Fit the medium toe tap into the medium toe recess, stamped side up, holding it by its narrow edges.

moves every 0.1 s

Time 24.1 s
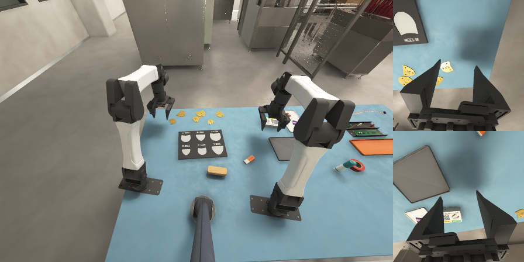C551 R595633353499600497402500517075 L448635379500600498402500517075

L500500500500500500493
L506500502500503500500
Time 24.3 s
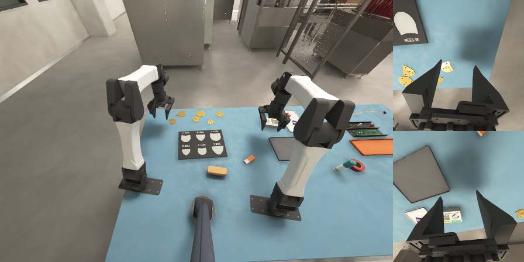C551 R595633353499600497402500517075 L449635379500600498402500518068

L515501505501508500500
L526503510502514500500
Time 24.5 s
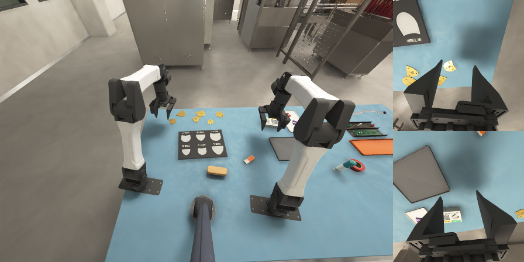C551 R594633353499600497402500517075 L452636380500600500403500524068

L536506515503520500500
L546511519504525499500
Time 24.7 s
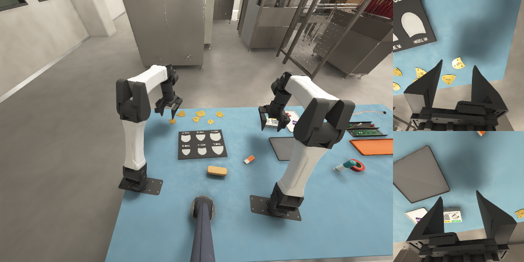C551 R595633353499600497402500517075 L460637383501600502408500538068

L552515520504528498500
L556518521504530498500
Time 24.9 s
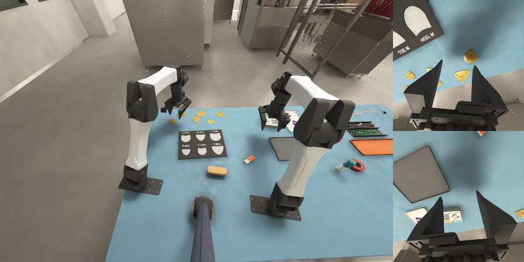C551 R595633353499600497402500517075 L471640387503600505417500556068

L557520521504530498500
L553518519503529498500
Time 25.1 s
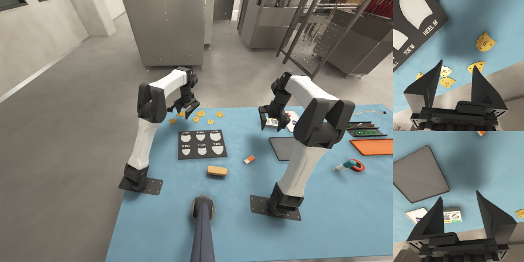C551 R595633353499600497402500517075 L483644392506600508430499571068

L548514516502526498500
L538515511501521499500
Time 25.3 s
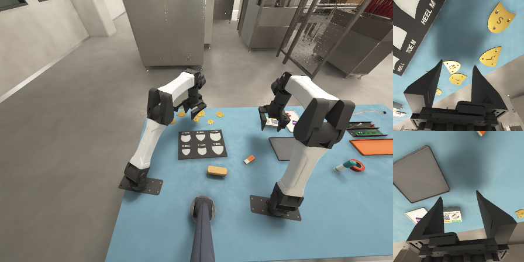C551 R595633353499600497402500517075 L492646395510599509443498582068

L528520507500516499500
L518523503498511500500
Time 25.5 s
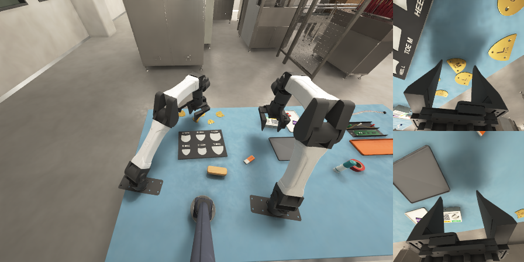C551 R595633353499600497402500517075 L497650397511599509451498587068

L511521500498507501500
L506513500499504501500
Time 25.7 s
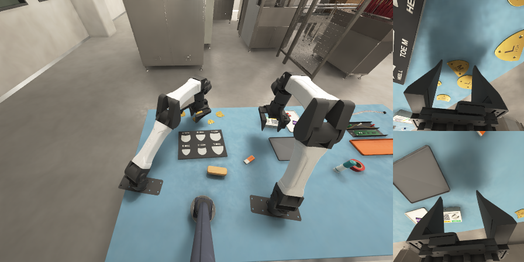C551 R595633353499600497402500517075 L498654397510599507455499589068

hold
L503498502501501499500
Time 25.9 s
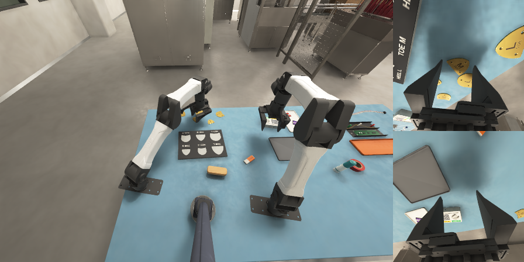C551 R595633353499600497402500517075 L499655397511599507455498589068

hold
hold
L505497503502501498500
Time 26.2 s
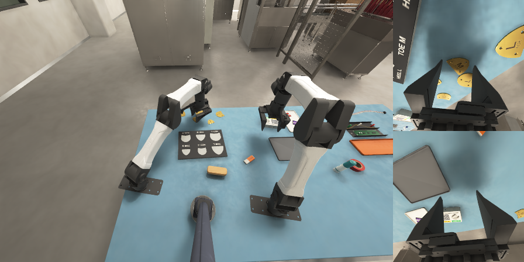C551 R595633353499600497402500517075 L499655397511599507455499590068

L508497504503502497500
L507500504502501497500
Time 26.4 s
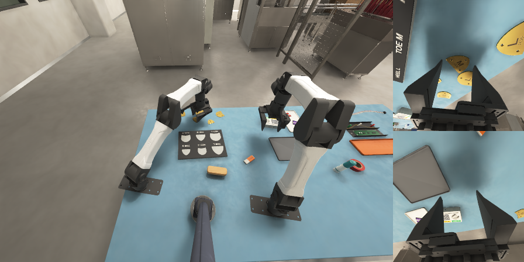C551 R595633353499600497402500517075 L500655398512599508456498590068

L503503501
L502505499
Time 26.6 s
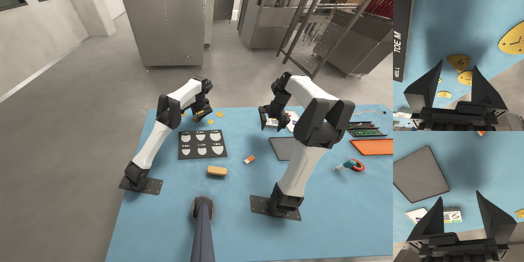C551 R595633353499600497402500517075 L500655398514599509456498590068

L502506498
L501504500
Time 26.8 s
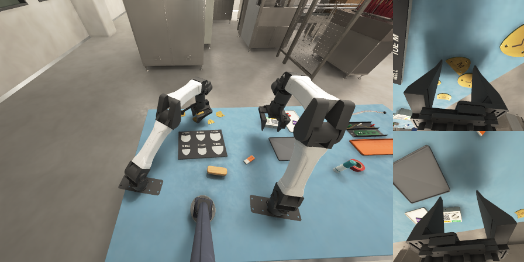C551 R595633353499600497402500517075 L500658398513599508456498590068

L501501500
hold
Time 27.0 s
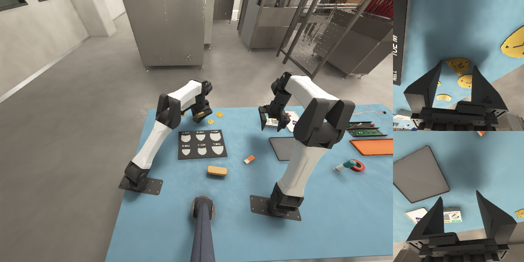C551 R595633353499600497402500517075 L501658398513599508456498590068

hold
L501498501501501500496
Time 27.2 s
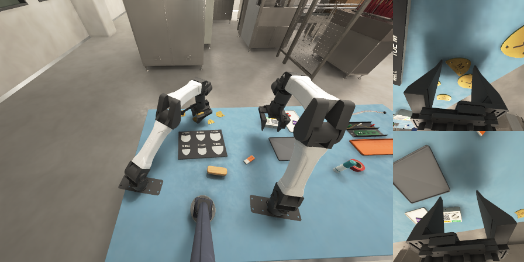C551 R595633353499600497402500517075 L501658398513599508456498590068

L502498500
L502498501500500499496
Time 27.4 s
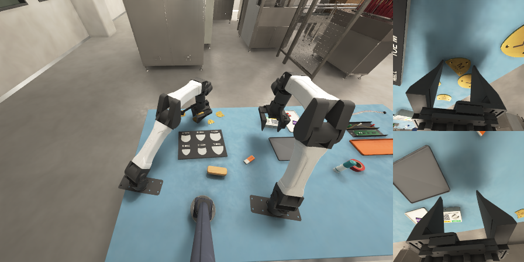C551 R595633353499600497402500517075 L500658398513599509456498590062

L501498501500500499496
L503498500501501499496
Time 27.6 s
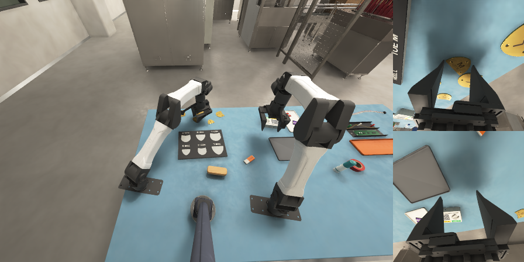C551 R595633353499600497402500517075 L501657398514599509456498590058

L502500499500501500496
L500500500500500500496
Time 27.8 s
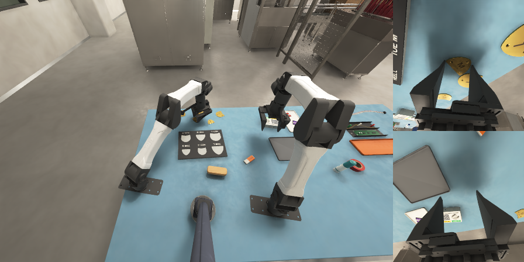C551 R595633353499600497402500517075 L501658398513599508457498590054

L501499500500500500496
L501499500500500500496
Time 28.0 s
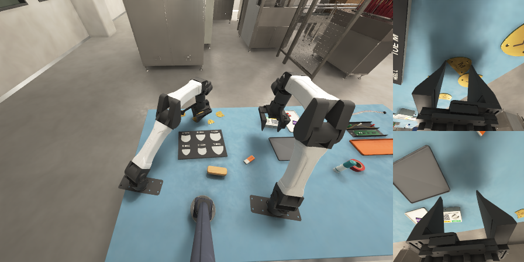C551 R595633353499600497402500517075 L501657398513599509457498590050

L500500501500500500496
L500501501500500500497
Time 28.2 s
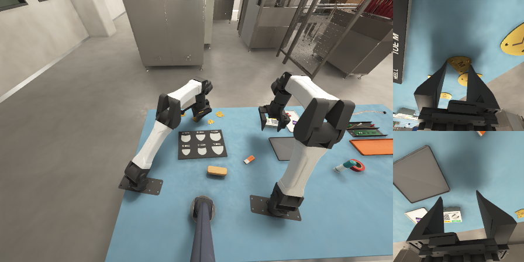C551 R595633353499600497402500517075 L501657398514599509456498590047

hold
L501502499
L500502499500500500500
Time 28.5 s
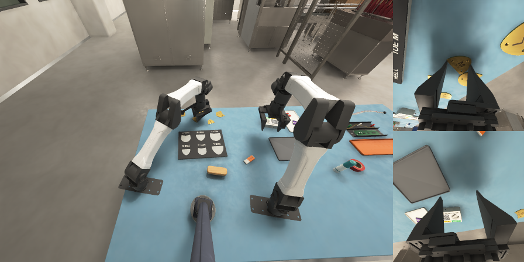C551 R595633353499600497402500517075 L501657398514599509456498590047

hold
hold
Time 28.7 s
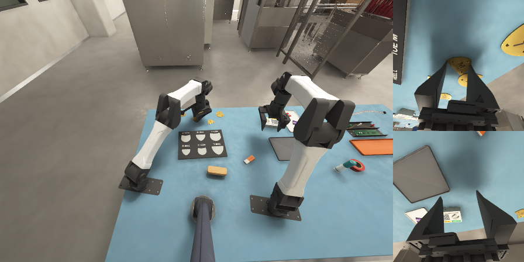C551 R595633353499600497402500517075 L501657398514599509456498590047

L497499500499499501521
L493498500498498501500
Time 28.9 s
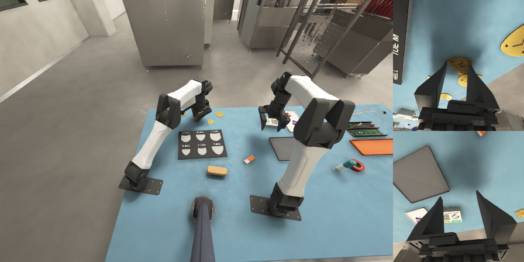C551 R595633353499600497402500517075 L500657398513599508456498590058

L496500500499498501500
hold
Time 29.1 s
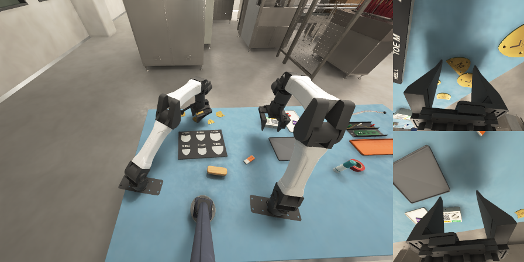C551 R595633353499600497402500517075 L500657398513599508455498589068

L498503501
hold
L499504500500500500500
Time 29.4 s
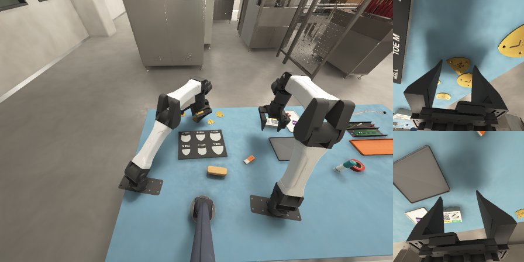C551 R595633353499600497402500517075 L500657398513599508455498589068

L499506500
hold
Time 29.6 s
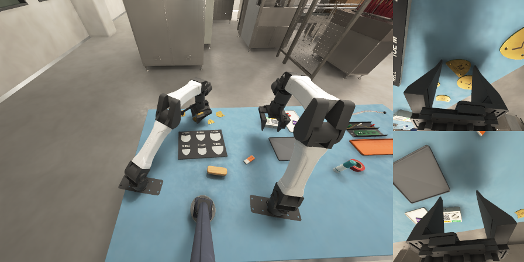C551 R595633353499600497402500517075 L500658398513599508455498589068

hold
L499501501
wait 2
L499500501500500500496
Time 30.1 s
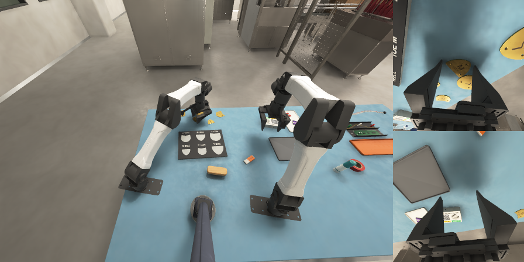C551 R595633353499600497402500517075 L499658398512599508455498589068

hold
L499500501501500500496
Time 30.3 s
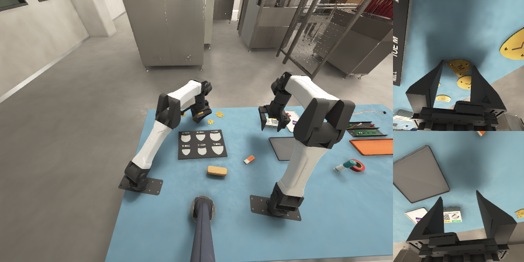C551 R595633353499600497402500517075 L499658398512599508455499589060

hold
L498501502500499500496
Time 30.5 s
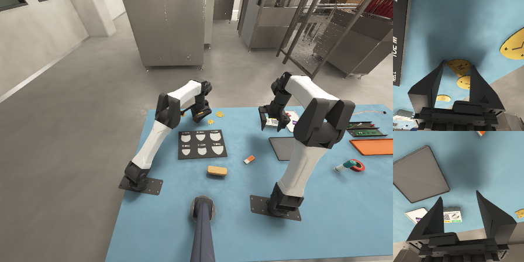C551 R595633353499600497402500517075 L499658398513599508455498589056

hold
L499500502500500500496
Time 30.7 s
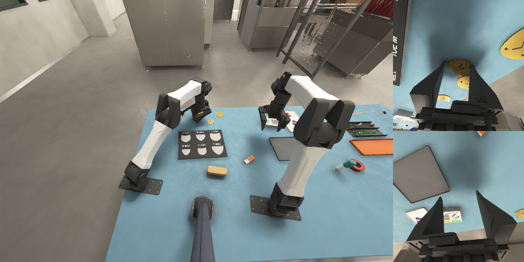C551 R595633353499600497402500517075 L499658398513599508455499589053

L499501501
L499501501500500500496
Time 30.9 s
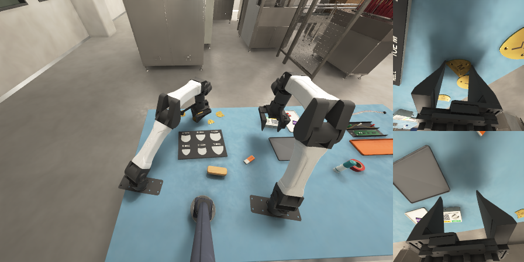C551 R595633353499600497402500517075 L499658398513599508455499589053

hold
hold
L499497500
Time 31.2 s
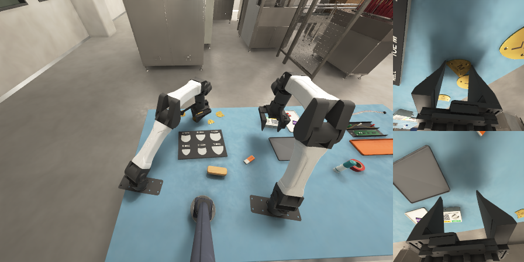C551 R595633353499600497402500517075 L499658398513599508455498589053

L499490499500498500500
L502481495500492500500
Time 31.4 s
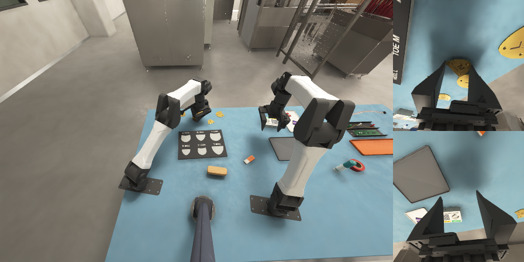C551 R595633353499600497402500517075 L500656398513599508454499589053

L505476489499483500500
L508480482498472500500
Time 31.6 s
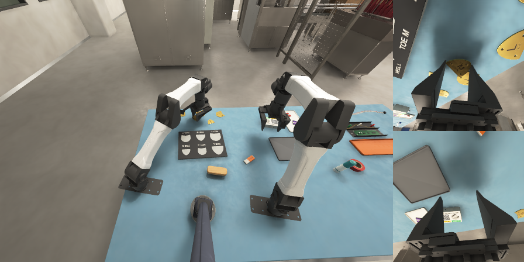C551 R595633353499600497402500517075 L500653396512599509448499586053

L510488475497463500500
L510494470496456499500
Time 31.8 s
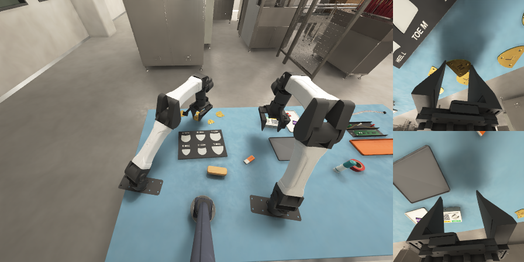C551 R595633353499600497402500517075 L502651391509599509426501567053

L511494467497451499500
L512493468497449498500
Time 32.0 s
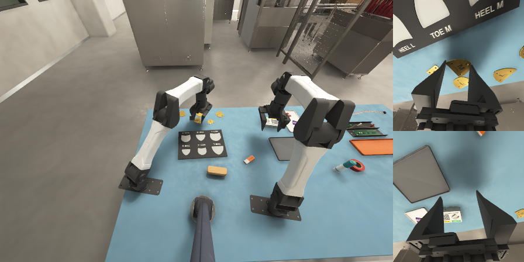C551 R595633353499600497402500517075 L503651384505600507408502538053

L513493469497449497500
L512496468496448497500
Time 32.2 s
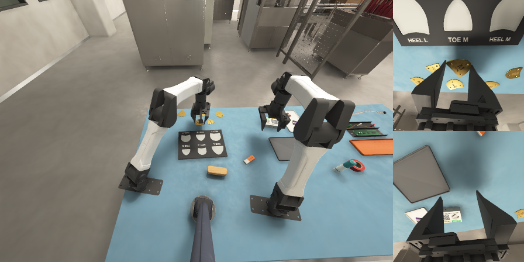C551 R595633353499600497402500517075 L505650379505600506401504513053

L512498466495448497500
L511499470496454496500
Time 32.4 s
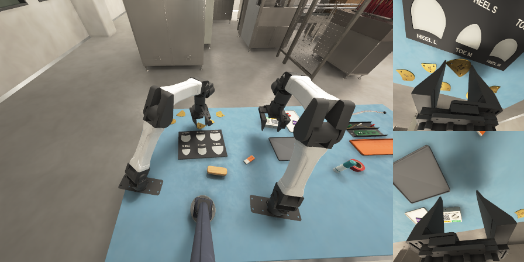C551 R595633353499600497402500517075 L508649371504600504406505467053

L509498474497460496500
L507498479497468497500
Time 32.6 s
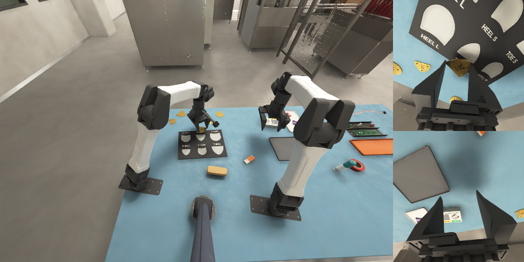C551 R595633353499600497402500517075 L510649365506600503419506442053

L505498484498477498500
L503502490499485498500
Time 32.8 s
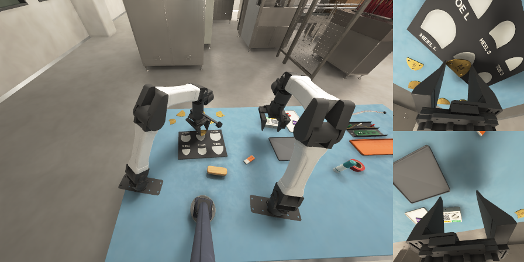C551 R595633353499600497402500517075 L511649363506600502428506431053

L502506493499491499500
L501508495
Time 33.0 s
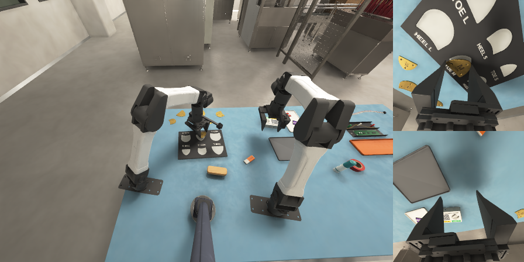C551 R595633353499600497402500517075 L511651361506600502436505424053

L502505498
L502502500500500499500
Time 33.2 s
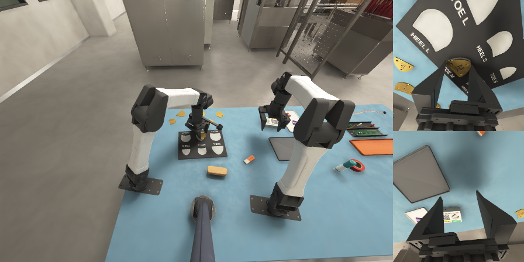C551 R595633353499600497402500517075 L511653360506600502436505423053

L502499500
hold
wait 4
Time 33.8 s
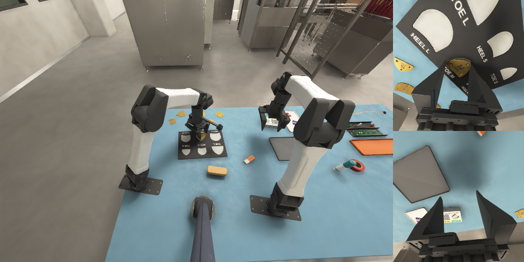C551 R595633353499600497402500517075 L511653360506600502436505423053

L501504499500500501500
L500508498
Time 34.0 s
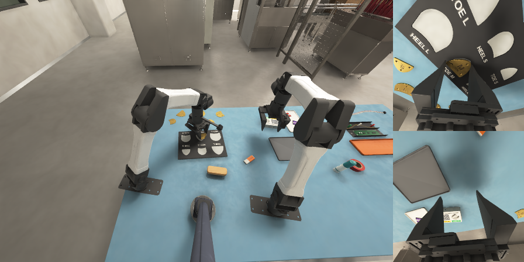C551 R595633353499600497402500517075 L511653360505600502436504423053

L499509498500499501500
L499506499
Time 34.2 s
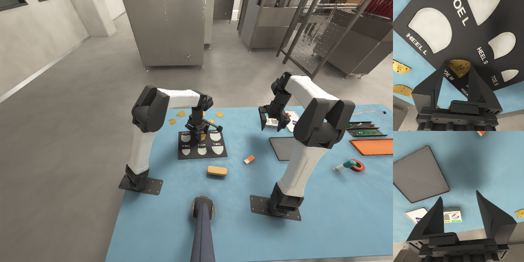C551 R595633353499600497402500517075 L511655360505600502437504423053

L497501502
L495498504501500499500
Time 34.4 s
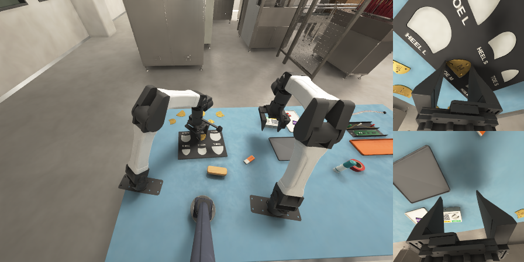C551 R595633353499600497402500517075 L510655360505600502437504422053

L495498504
L495498504
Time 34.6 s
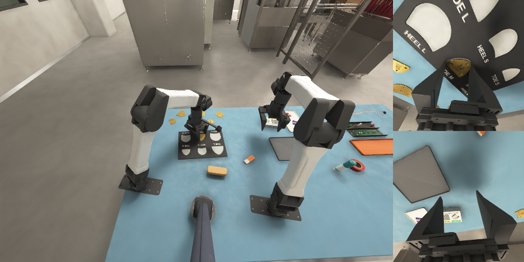C551 R595633353499600497402500517075 L509655361505600502437505423053

L496498503
hold
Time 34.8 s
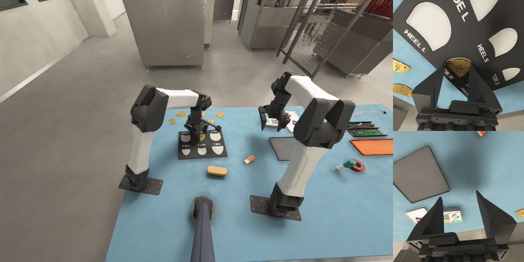C551 R594633353499600497402500517075 L509655361506600502437505423053

hold
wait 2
L498498502501499500517
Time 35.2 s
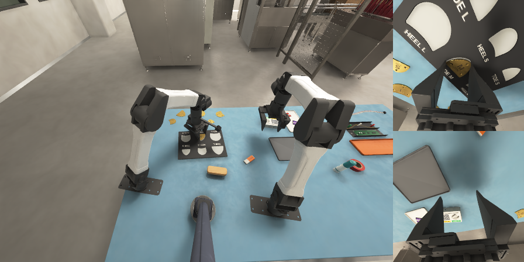C551 R595633353499600497402500517075 L509655361506600502437505423054

hold
hold
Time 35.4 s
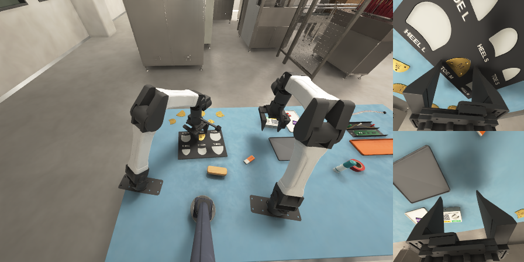C551 R595633353499600497402500517075 L509655361506600502437505422070

hold
L498496503
L498490503
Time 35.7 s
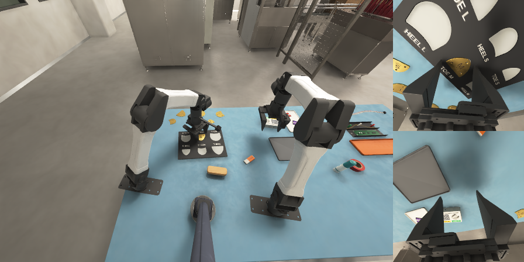C551 R595633353499600497402500517075 L509655361506600502437505422070

L499478502
L500464501
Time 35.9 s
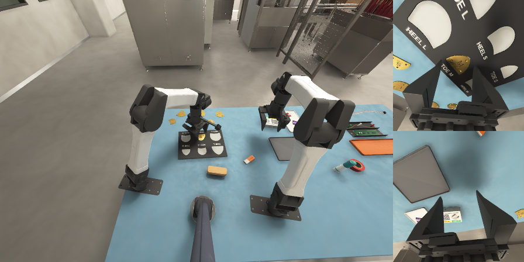C551 R595633353499600497402500517075 L508653361505600502437505422070

L499455502
L497452501
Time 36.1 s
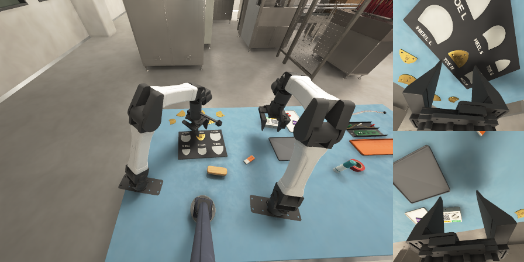C551 R595633353499600497402500517075 L508643361506600502437505422070

L498461499
L498474499500500501500
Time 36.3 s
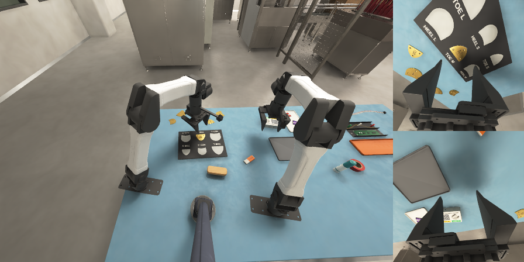C551 R595633353499600497402500517075 L508635361506600502437506422070

L499486500
hold
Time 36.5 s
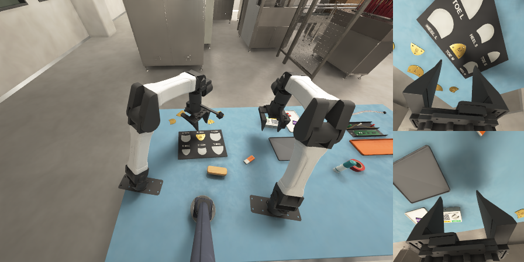C551 R595633353499600497402500517075 L508632361505600502437505422070

L499498502500500500500
L500500501
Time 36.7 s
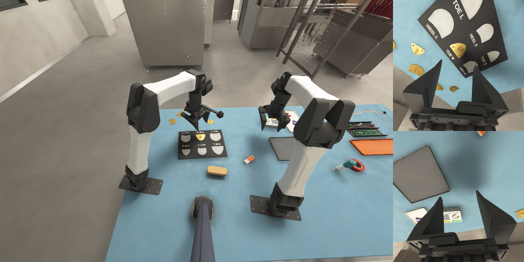C551 R595633353499600497402500517075 L508631361505600502437505422070

hold
hold
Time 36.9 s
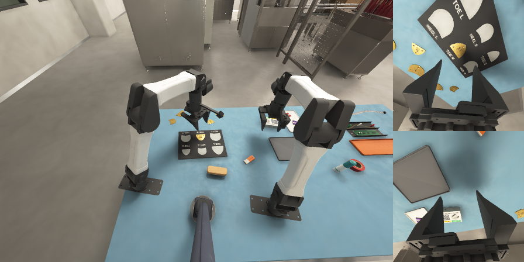C551 R595633353499600497402500517075 L508631361505600502437505423070

hold
hold
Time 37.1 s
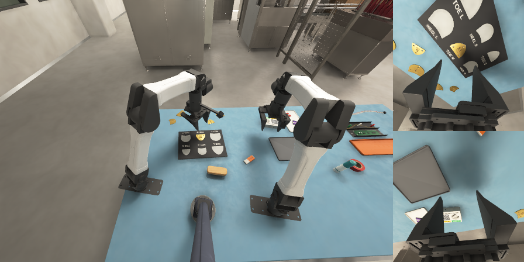C551 R595633353499600497402500517075 L508631361505600502437505422070

hold
hold
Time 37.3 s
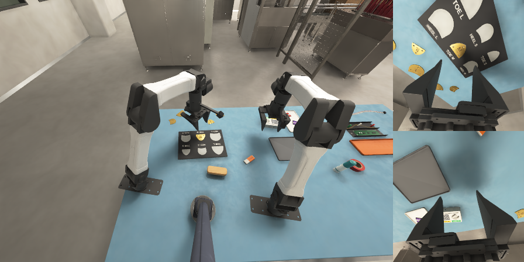C551 R595633353499600497402500517075 L508631361505600502437505422070

done
